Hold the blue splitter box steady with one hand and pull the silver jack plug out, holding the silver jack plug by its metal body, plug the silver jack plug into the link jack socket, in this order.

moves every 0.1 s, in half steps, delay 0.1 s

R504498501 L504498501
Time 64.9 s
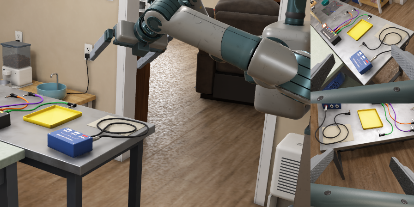C519 R504595722444567452436503577128e587611793 L480579576457558569590521538128e586564502

R504504501 L504502501
R504518501e498520499 L504516501e498518499
R502536501e498538499 L504536501e496538501
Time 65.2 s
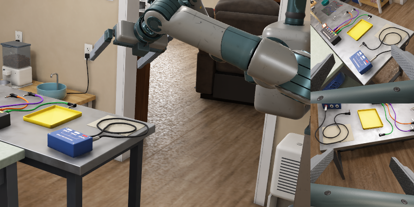C519 R504595723444567452436503577128e587611793 L480579576457558569590521538128e586565502

R502554501e498556499 L502554501e496556499
R502562501e501562498 L502562501e498562499
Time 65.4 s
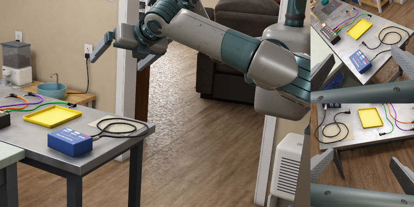C519 R504598723444567452437503577128e587613793 L481581576457558569590521538128e586567502

R502562501e502562499 L502562501e498558499
R504552501e500556500 L504552501e498552499
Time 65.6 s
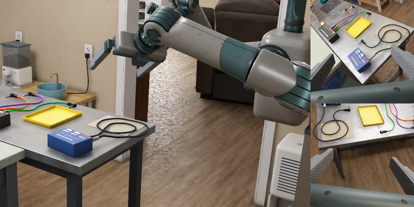C519 R504603723444567452437503577128e587618793 L480586576457558569590521538128e586572502

R504534501e496540499 L504534501e496544501
hold
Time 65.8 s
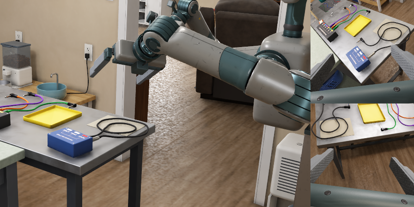C519 R503608723444567452436503577128e587623793 L480591576457558569590521538128e586576502

hold
hold
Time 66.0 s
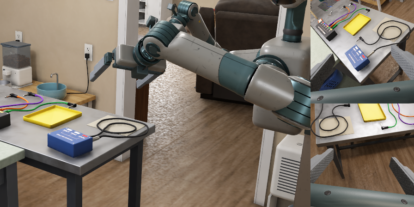C519 R504610723444567452436503577128e587625793 L480593576457558569590521538128e586579502

hold
R490500478499498502460 L494506505504498501480
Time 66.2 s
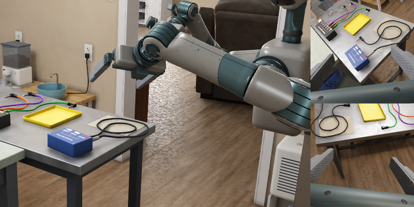C519 R504610723444567452437503577128e587625793 L480594576457558569590521538128e586580502

R476500455499494504460 L484516512508494502500
R458494423496492505460 L470526518512490503500
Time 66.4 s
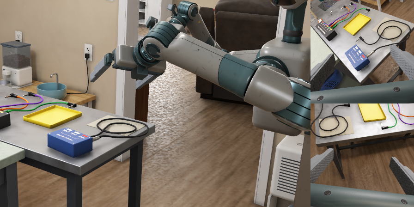C519 R503610722444567452436503577120e586625792 L480594576457558569590521538111e586580502

R446488401496490505460 L460534524515486505500
R440480384496490507460 L455534526517484505500
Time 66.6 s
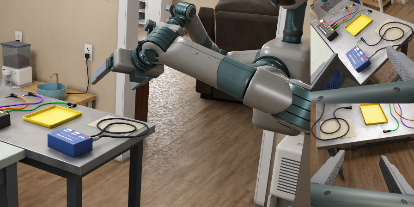C519 R500610717444566450435502576080e583626790 L478596577455556570589520541108e585581502

R441476376496490507500 L454534528519484506500
R444472373496490507500 L454532528519484506500
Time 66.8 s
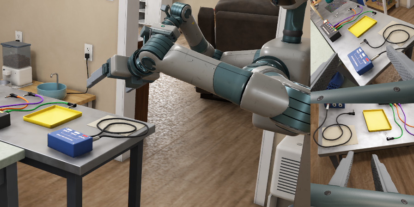C519 R495609708445565447432502574040e577625784 L474599579452552570587519546108e584582502

R451474371496490507500 L456532529519484506500
R454476367496490507500e429484410 L456534529519484506500
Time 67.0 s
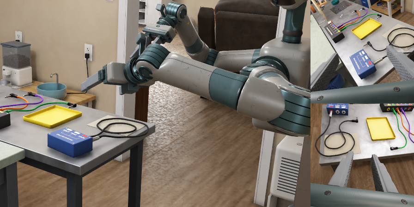C519 R490607698446564445430502572040e570623778 L470602581448547571584518550108e583583501

R458482367496492505500e432488405 L456534529519482506500
R463490364496492505500 L459534527521482506500
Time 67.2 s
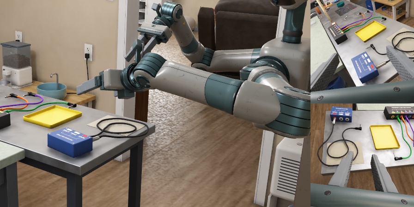C519 R486605687446562443428502570040e565621771 L466605584444543571582516555108e581584501

R467498363496494505500 L460536528522482504500
R474510363498494506500 L460538528520484504500
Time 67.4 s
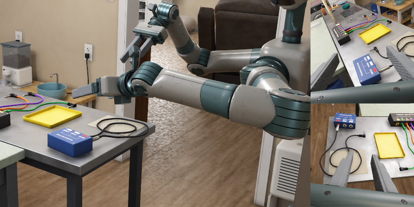C519 R483604676447561441427502568040e559620764 L462608586440538570579514560108e580585501

R478524364498494506500 L462542529519484506500
R485540368498494506500 L463546527519484506500
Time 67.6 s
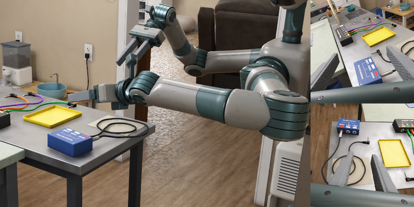C519 R480605665448560440425501567040e555620756 L459611588436533570576511564108e577586502

R489554374 L465550527519484506500
R493568381497496503500 L467552526519484506500
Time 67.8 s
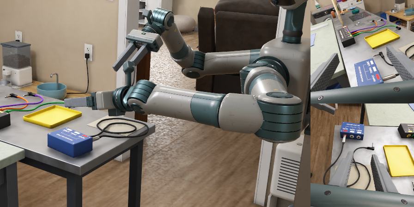C519 R478608654448560439424500565040e553621749 L456615590433529568573509568108e575588502

R497578391497496503500e492556422 L472554525517484505500
R499580406 L475552520516486503500
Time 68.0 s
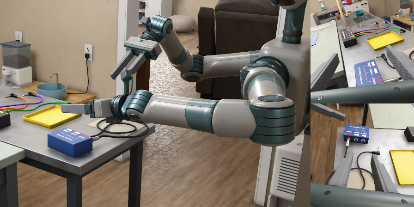C519 R477613644448559438423500564040e551623743 L453619592430524567570506571108e571590502

R503576420 L480548519514488502500
R504564438 L485538514510490503500
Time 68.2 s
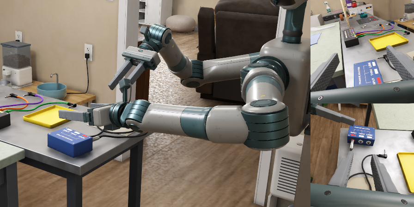C519 R477620636448558437423500563040e551628737 L450623594427520565567503574108e568593502

R505550456499498502500 L490528512508492502500
R504530474 L496516507
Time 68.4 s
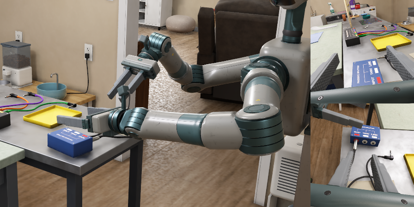C519 R477625630448558437423500563040e551632734 L448627595425517563565501576108e566596503

hold
hold
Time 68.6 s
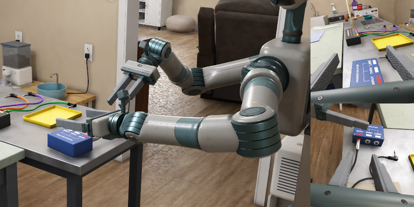C519 R477629628449558436422500563040e551634732 L448629596423516562563500578108e565597503

hold
R504498501
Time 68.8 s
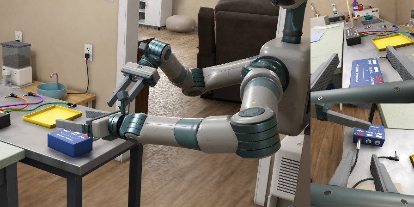C519 R477629627448557436422500563040e551634732 L448629596423515562563500578108e564598503

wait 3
R504496501 L504496501
R506496502 L506494502
hold
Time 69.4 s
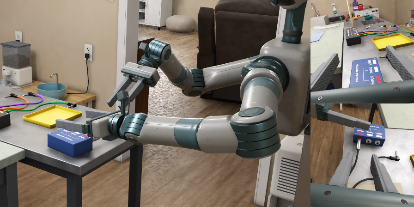C519 R477630627449557436422500563040e551634732 L448630596423516562563500578108e564598503

hold
hold
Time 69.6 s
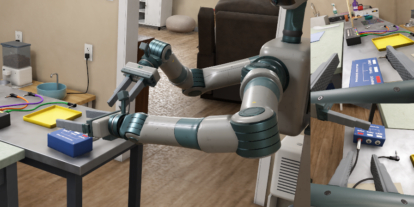C519 R477629627449557436422500563040e551634732 L448629596423516562563500578108e565597503

hold
L488510511
L474526524
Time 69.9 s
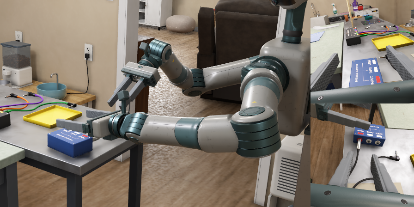C519 R478629627449557436422500563040e551634732 L448629596423516562563500578108e565597503

L461544534
L454552536
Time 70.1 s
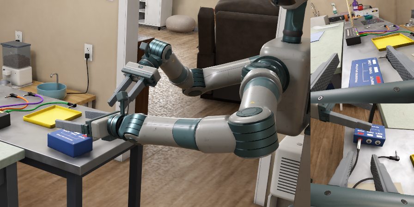C519 R478629627449557436422500563040e552634732 L446631597423516562563500578108e562598504

L458552536
R504496501 L466548532
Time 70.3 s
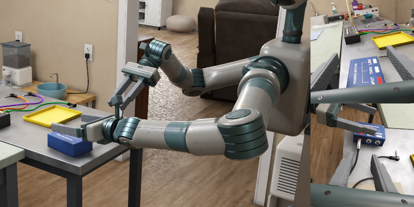C519 R477629627449557436422500563040e551634732 L442635600423516562563500578108e557600505

R504496501 L476540524
L482532518
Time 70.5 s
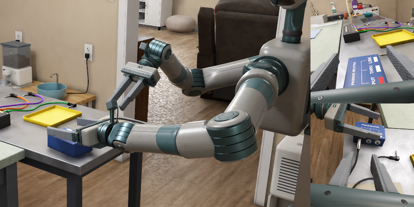C519 R477629627449557436422500563040e551634732 L439640603423515562563500578108e551602507

L491520510
hold
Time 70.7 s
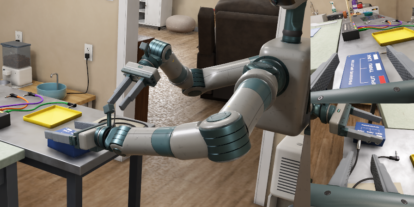C519 R478629627449557436422500563040e551634732 L437643604423515562563500578108e548603508

L501502502
hold
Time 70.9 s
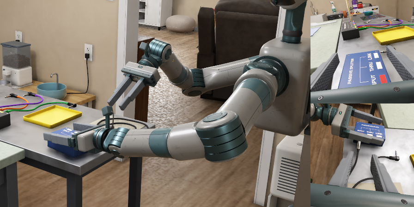C519 R478629627449557436422500563040e551634732 L436644605423515562563500578108e547603509

hold
L504498501500500500460
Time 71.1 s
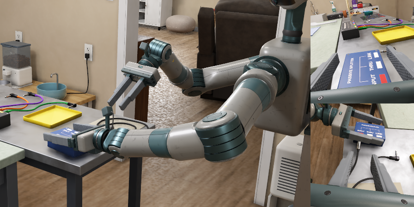C519 R478629627449557436422500563040e551634732 L436644605423515562563500578108e547603509

L504496501500500500460
L504496501500500500460
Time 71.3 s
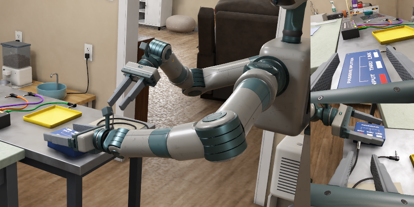C519 R478629627449557436422500563040e551634732 L436644605423516562563500578091e547603509

L503494503500500500460
L507480506500500500490
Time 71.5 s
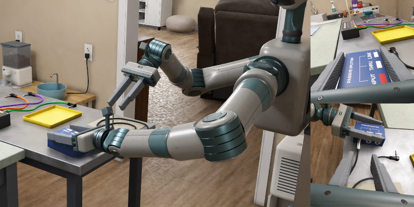C519 R477629627449557436422500563040e551634732 L436644605423516562563500578080e547603509

L510464515500500500490
L523448536500500500490
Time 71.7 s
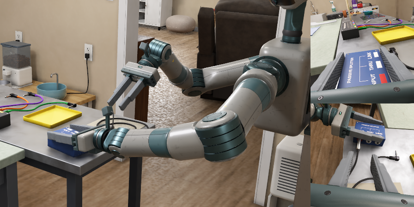C519 R477629627449557436422500563040e551634732 L437644605423516562563500578080e547603509

R504498501 L534442556
R497506495 L543448573
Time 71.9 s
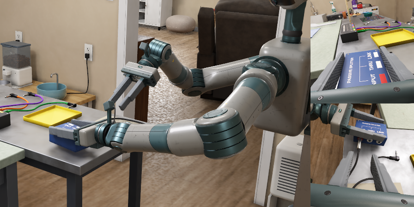C519 R477629627449557436422500563040e551634732 L438640608423516562563500578080e547601509

R491518489 L546460576
R483534478 L542472569
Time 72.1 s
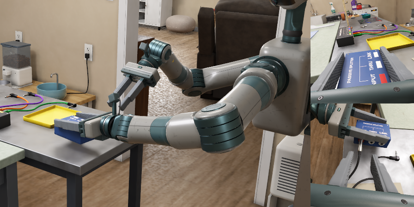C519 R477630627449557436422500563040e551634732 L441636613423516562563500578080e545598510

R477544470498502499500 L534480554
R477546470 L523486534
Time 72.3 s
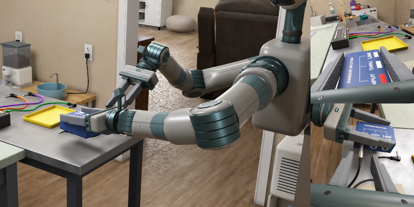C519 R475633625449557436422500563040e552635730 L444634619423516562563500578080e543597511

R481542473
R485532481
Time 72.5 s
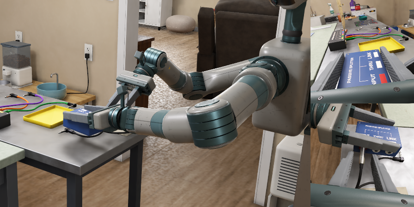C519 R473637623449557436422501563040e552637728 L446633621423516562563500578080e542596511

R490524485
hold
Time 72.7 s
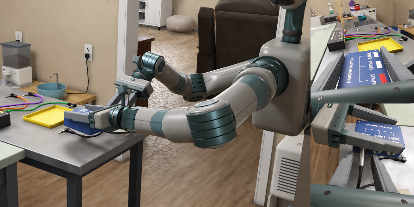C519 R472640621448557436423501563040e552638726 L446633622423516562563500578080e541596511

hold
R502500501
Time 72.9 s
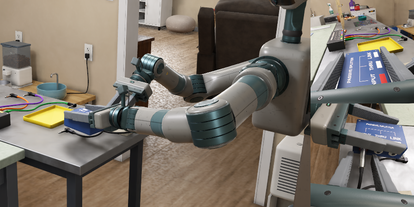C519 R471641620448557436423501563040e552639725 L446633622423516562563500578080e541596511

hold
hold
R504498501502500501460
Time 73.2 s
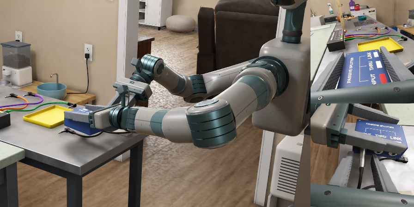C519 R471641620448557436423501563040e552639725 L446633622423516562563500578080e541596511

hold
hold
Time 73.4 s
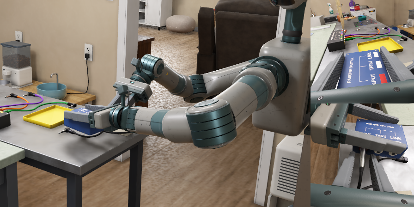C519 R471641620448557437423500563017e552639725 L446633622423516562563500578080e541597511

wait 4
R505498504 L501496498498500499500
R508498509 L497496495498502501500
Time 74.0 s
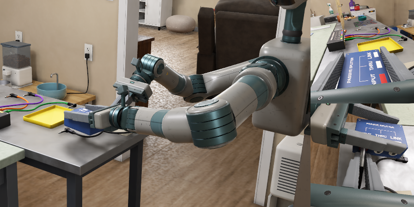C519 R471641620448558437423500563011e552639725 L446633622423516562563500578080e541597511

R514498515502498501500 L496496493
R519498520 L494496492
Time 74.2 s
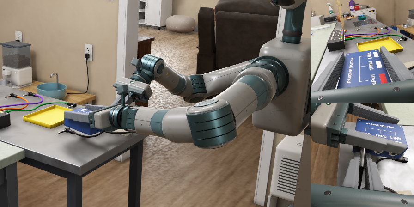C519 R471641620448557437423500563011e552639725 L446633622423516562563500578080e541596512

R528498531 L497496495
R535496537 L500494500498500501500
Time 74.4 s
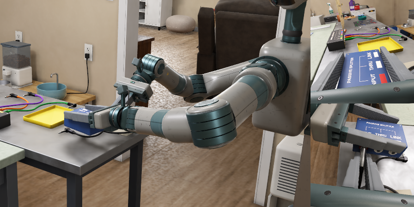C519 R472641621448558437422499563011e552639726 L446633622423516562563500578080e541596511

R536496542 L503494503
R530496538498500499500 L507494506500500500500
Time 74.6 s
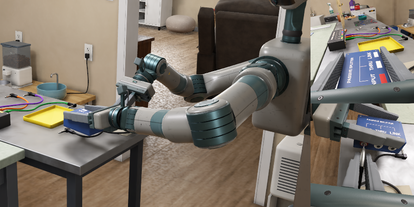C519 R474641624448558437422499563011e553640729 L446633621423516562563500578080e541596511

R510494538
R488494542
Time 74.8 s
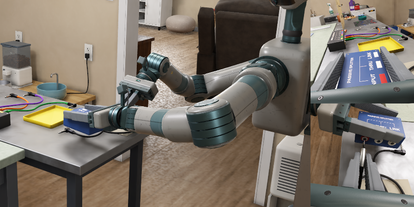C519 R477641627448558437422499563011e554641732 L446633622423516562563501578080e541596512

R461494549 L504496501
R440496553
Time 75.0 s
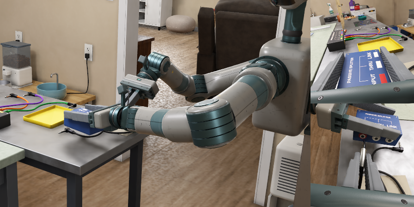C519 R476641630448557437422500563011e555641734 L446633622423516562563500578080e541596512

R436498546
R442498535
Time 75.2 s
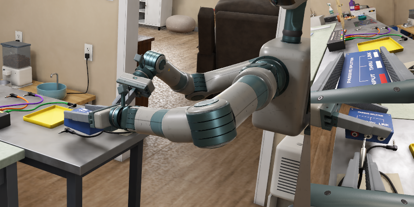C519 R472641634449558437422500563013e555640736 L446633622423516562563500578080e541596512

R460498522
hold
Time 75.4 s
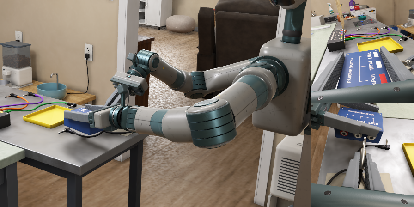C519 R467641637449558436422500563012e554638737 L446633622423516562563500578080e541596512

hold
hold
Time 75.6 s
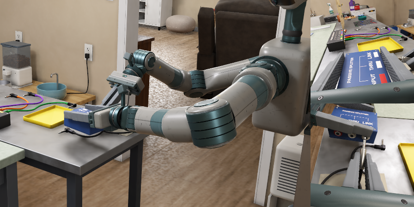C519 R464641639449558436422500563012e554637736 L446633622423516562563500578080e541596512

R502498501
hold
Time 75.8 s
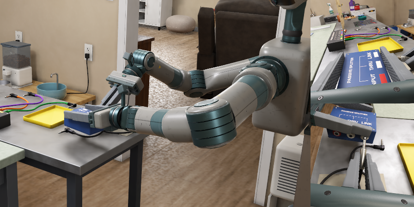C519 R464641639448558437422500563012e554637736 L446633622423516562563500578080e541596512

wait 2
R511498512506500495500 L508498509
R518500524513500491500e493480504 L512500516
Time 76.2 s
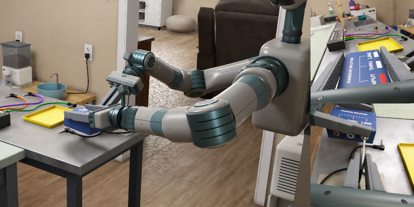C519 R464641639448558437422500563012e554637736 L446633622423516562563500578080e541596512

R525500535519500485500 L517502526
R528502540524500482500 L522502532
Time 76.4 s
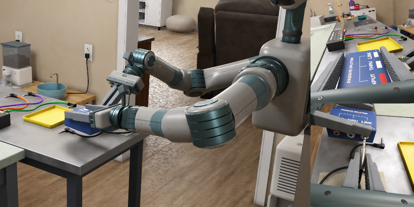C519 R465641640449560438422500563012e553636737 L447633623423516562563500578080e540597512

R528502540525500478500 L525502535
R525504536528500477500 L525502536
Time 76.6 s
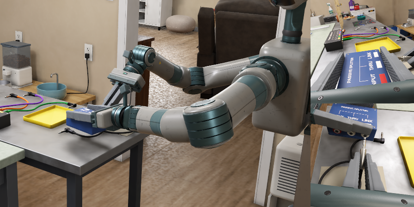C519 R466642643452566442422500563012e552633738 L448634625423516562563500578080e539597513

R520504531525500478500 L521502533
R516502523522500482500 L519502528
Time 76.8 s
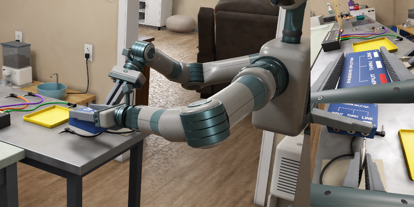C519 R468642646457573447422500563012e551628738 L450634628423516562563500578080e537597514

R512498516 L515500519
R508498509508500494500
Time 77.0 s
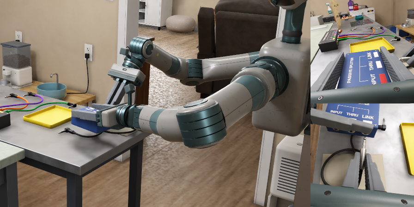C519 R469643648461578452422500563012e549624737 L451635631423516562563500578080e535598515

hold
hold
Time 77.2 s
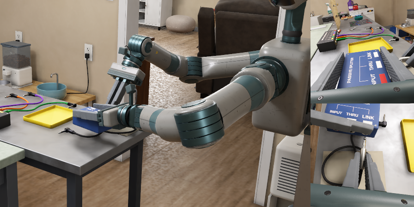C519 R470643649463581454422500563012e549622737 L452635632423516562563500578080e535598515

hold
R499496496
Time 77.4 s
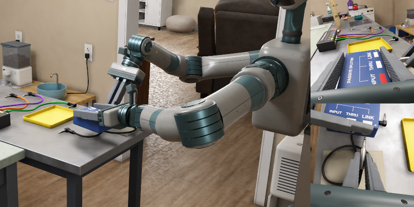C519 R470643649463581455422500563012e549622737 L452635632423516562563500578080e535598515

R495496490
R488496484 L504496501
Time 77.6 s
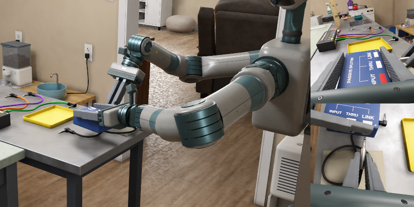C519 R470643649463581455422500563012e549622736 L452635632423516562563500578080e535598515

R485496479
R481496473 L505496504
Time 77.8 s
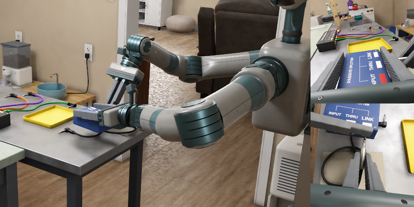C519 R469643648463581455422500563012e548621735 L452635632423516562563500578080e535598515

R479496473 L507496506502500499500
R479496473499500502500 L508496507
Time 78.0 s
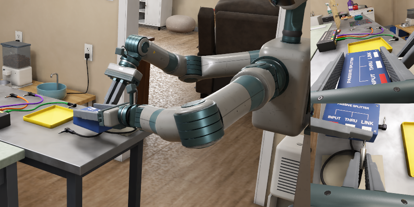C519 R467643646463581454422500563012e547620733 L452635632423516562563500578080e534598515

R481496473 L511496512
R486496477 L513496512502504499500
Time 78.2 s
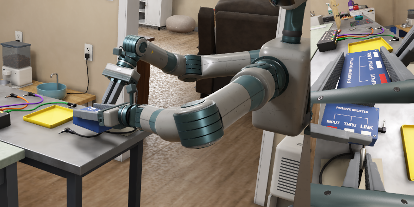C519 R466643644463581455422500563012e547619730 L452635632423516561562500578080e534598515

R488496478 L516496517
R493496481 L516496515
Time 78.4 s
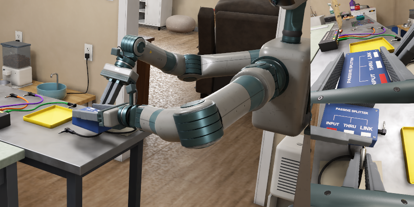C519 R464643643464582455422500562012e546618729 L451635631422516561561501579080e534598515

R498496487 L516496515
R502496492498502501500 L514496510501504498500
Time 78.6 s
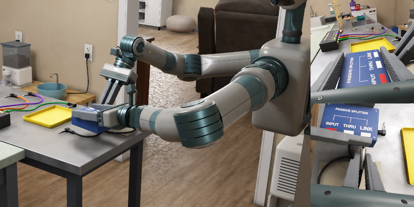C519 R464643643464582455422500562012e546618728 L451635631422515560561501579080e534598515

R504496499 L508496507
R506498500
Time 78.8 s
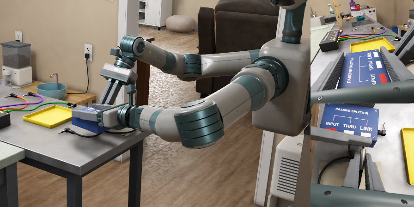C519 R464643642464582455422500563012e546618728 L451635631422515561562501579080e535598515

R504498499 L505498504
L505498504500502500500
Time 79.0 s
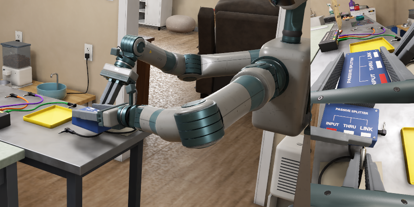C519 R465643643464582455422500563012e546618729 L451635631422515561562501578080e535598515

R502496499500500500500
hold
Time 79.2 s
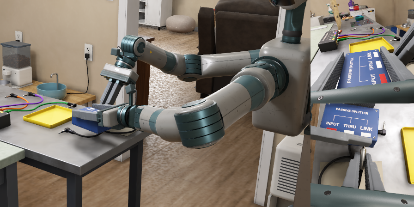C519 R465643643464582455422500563012e546618729 L451635631423515562562501578080e535598515

hold
R504496499498500501500 L510496509501502498500
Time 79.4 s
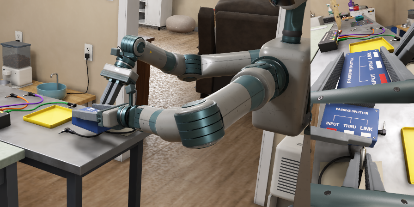C519 R465643643464582455422500563012e546618729 L451635631423515562562501578080e535598515

R504496499497500503500 L514496515
R501496496 L518496518503502497500
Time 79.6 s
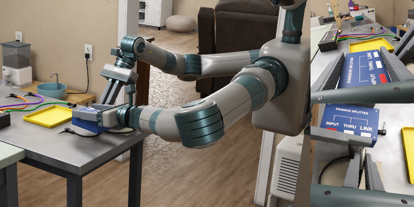C519 R465643643464582455422500563012e546618729 L451635631423515562562501578080e535598515

R498496491497500503500 L517496520
R494496486 L519496520506504495500
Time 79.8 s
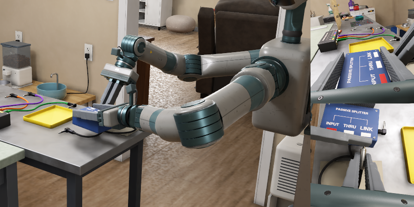C519 R465643643464581455422500563012e546618729 L452635631422516561562501578080e534598515

R492496483 L521496521
R491496481494502505500
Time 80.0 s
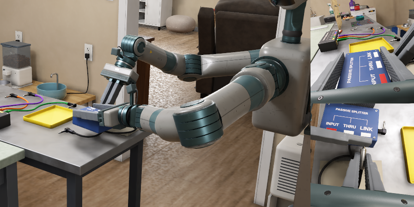C519 R465643643464582455422500563012e546618729 L452635631422516561561501579080e534598515

R492496483
hold
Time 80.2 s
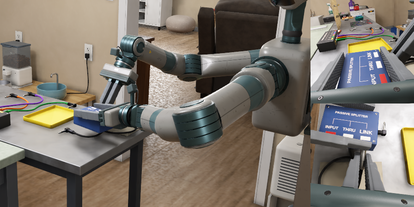C519 R464643642464582455422500563012e546618728 L452635632422516561562500578080e534598516

hold
hold
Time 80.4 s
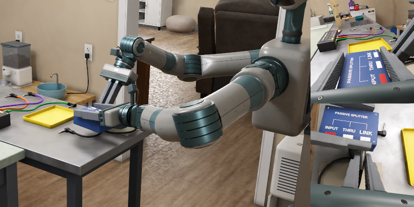C519 R464643642464581454422500563012e546618728 L452635632422515561562500579080e534598516

R498496491498500501500 L510496509503504497500
R502496494499500502500 L506496502501504498500
R504496499 L501496496500502500500
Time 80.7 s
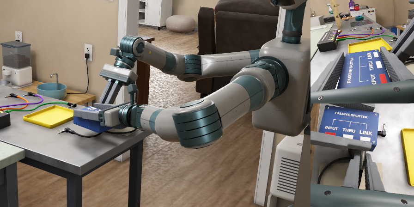C519 R464643642464581454422501563012e546618728 L452635632422515561562500579080e534598516

R508498502500500500500 L498498493498502499500
R508498507500500500500
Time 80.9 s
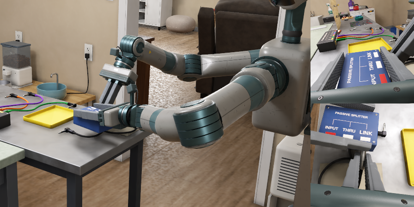C519 R464643642464581454422500563012e546618728 L452635632423515562563500578080e534598515

hold
hold
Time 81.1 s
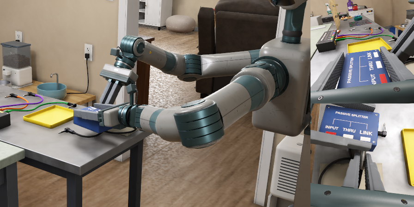C519 R464643642464581454422500563012e546618728 L452635632424516563563500577080e535598515

R507496506
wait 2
R505496504500500500522 L499496496
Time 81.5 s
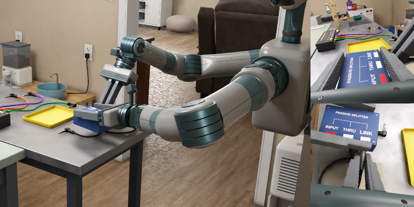C519 R464643642464581455422500563012e546618728 L452635632424516563564500577080e535598515

R503496503 L501496498
R503492503 L505496504500500500500
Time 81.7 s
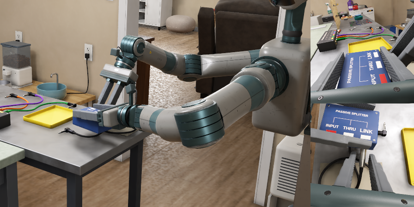C519 R464643642464581455422500563034e546618728 L452635631423516562563500578080e535598515

R507488506
R518472518 L497496491
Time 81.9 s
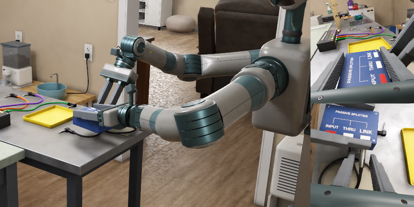C519 R464642642464581455422501563034e546618728 L452635632423516562563500578080e535598515

R530454532e504492528 L487496473
R539434545 L474498453
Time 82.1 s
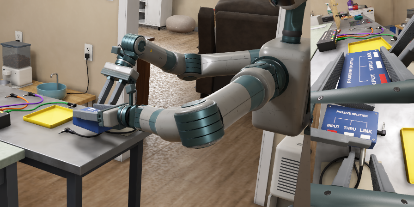C519 R465640644464581455422500563034e546617729 L451635631423516562563500578080e535598515

R545418553e502486528 L465502435e537498480
R546406555e507462548 L455508418
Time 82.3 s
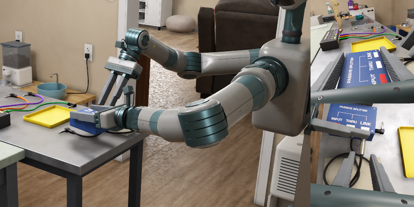C519 R468635647463581455422500563034e547617733 L449635627423516562563500578080e537597514

R547404553 L450514408
R540412547 L452522409500498500500
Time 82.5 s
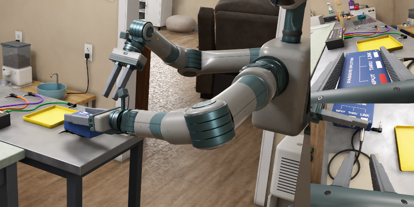C519 R472628652463581455422500563034e547615736 L445636621424516562563500577080e540597512

R535426537 L457526419
R522450523 L465528433
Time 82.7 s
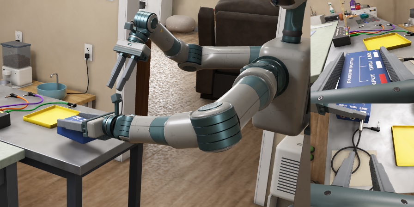C519 R475621655463581455423500563034e548610741 L441638613423516562563500578080e544598510

L475530451
L484528468
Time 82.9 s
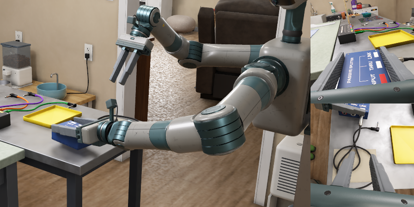C519 R476617657463581455422500563034e548608743 L438641608423515562563500578080e546599509

L493522481
L498512491
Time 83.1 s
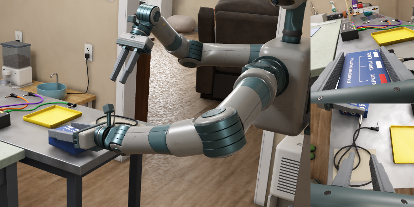C519 R476617657464581455422500563034e548607743 L437643606423516562563500578080e546601509

hold
hold
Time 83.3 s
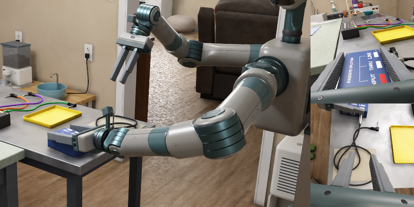C519 R477617657464581455422500563034e548607743 L437644605423516562563500578080e546601509

R504498501
hold
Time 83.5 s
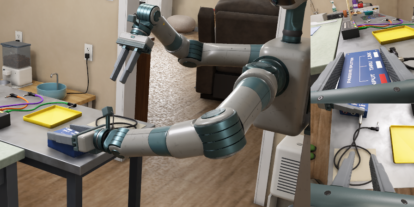C519 R477616658464581455422500563034e548607743 L436644605423516562563500578080e546601509

hold
L502496501
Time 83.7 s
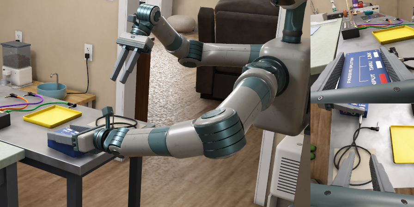C519 R477617658464581455422500563034e548607743 L437644605423516562563500578080e546601509

hold
hold
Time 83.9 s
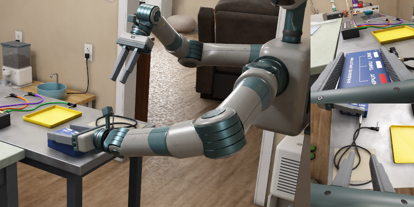C519 R477617658464581455422500563034e548607743 L437644605423516562563500578080e546601509

hold
L502496501500500500528
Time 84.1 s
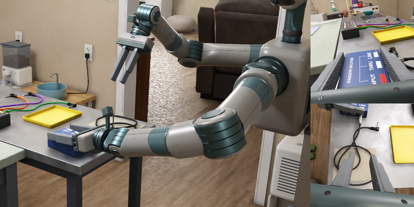C519 R477617657464581455422500563034e548607743 L437644605423516562563500578080e546601509

hold
hold
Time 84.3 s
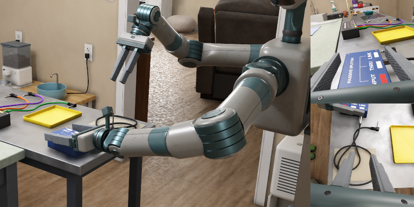C519 R477617657464581455422500563034e548607743 L436644605423516562563500578108e546601509

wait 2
L504494501
L507484498
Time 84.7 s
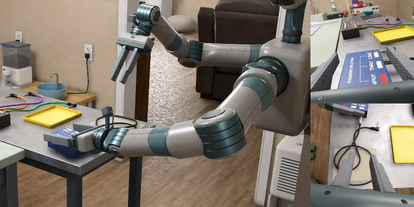C519 R477617657464581455422500563034e548607743 L436644605423516562563499578108e546601509

L512462495
L520436487499500502500
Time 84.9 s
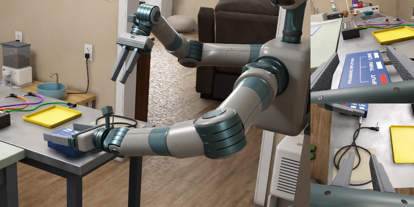C519 R477617658464581455422500563034e548607743 L437644604423516562563499578108e547601509

L535414475
L550404465
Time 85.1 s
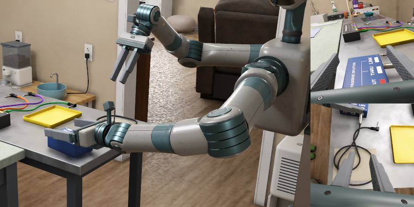C519 R477617658464581455422500563034e548607743 L438639603423516562563500578108e549600508

L564402452
L569412450
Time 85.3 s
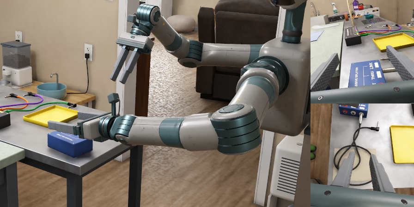C519 R477617657464581455422500563034e548607743 L442631600423516562562500578108e554597506

L563428456
L548450466
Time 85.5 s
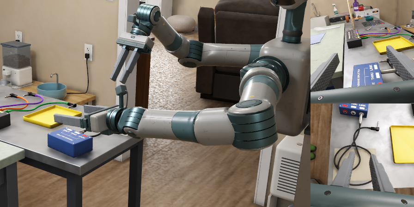C519 R477616658464581455422500563034e548607743 L447624596423516562562500578108e563593504

L528470481
hold
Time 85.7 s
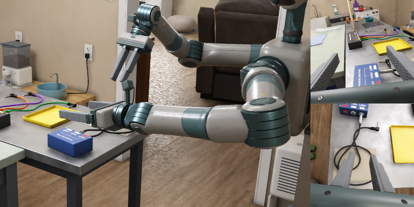C519 R477616658464581455422500563034e548607743 L451621593423516562562500578108e569591502

hold
hold
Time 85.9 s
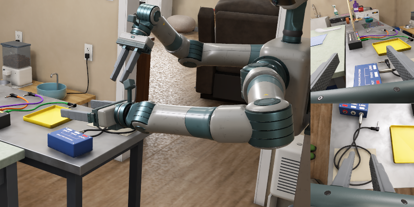C519 R477617658464581455422500563034e548607743 L452620592423516562563500578108e571591502

hold
hold
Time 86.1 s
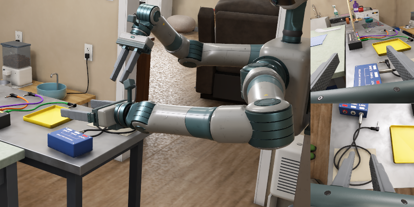C519 R477617658464581455422500563034e548607743 L452620592423515562563500578108e571591502

hold
hold
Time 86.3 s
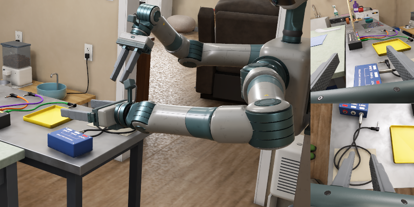C519 R477617657464581455422500563034e548607743 L452620592423515562563500578108e571592502

hold
hold
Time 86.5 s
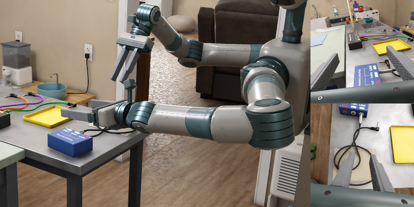C519 R477617657464581455422500563034e548607743 L452620592423515562563500578108e571592502

hold
hold
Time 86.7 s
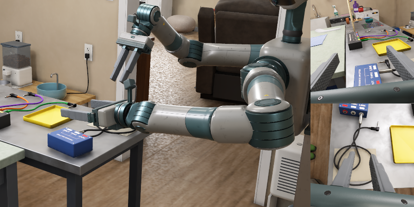C519 R477617657464581455422500563034e548607743 L452620592423515562563500578108e571592502

done
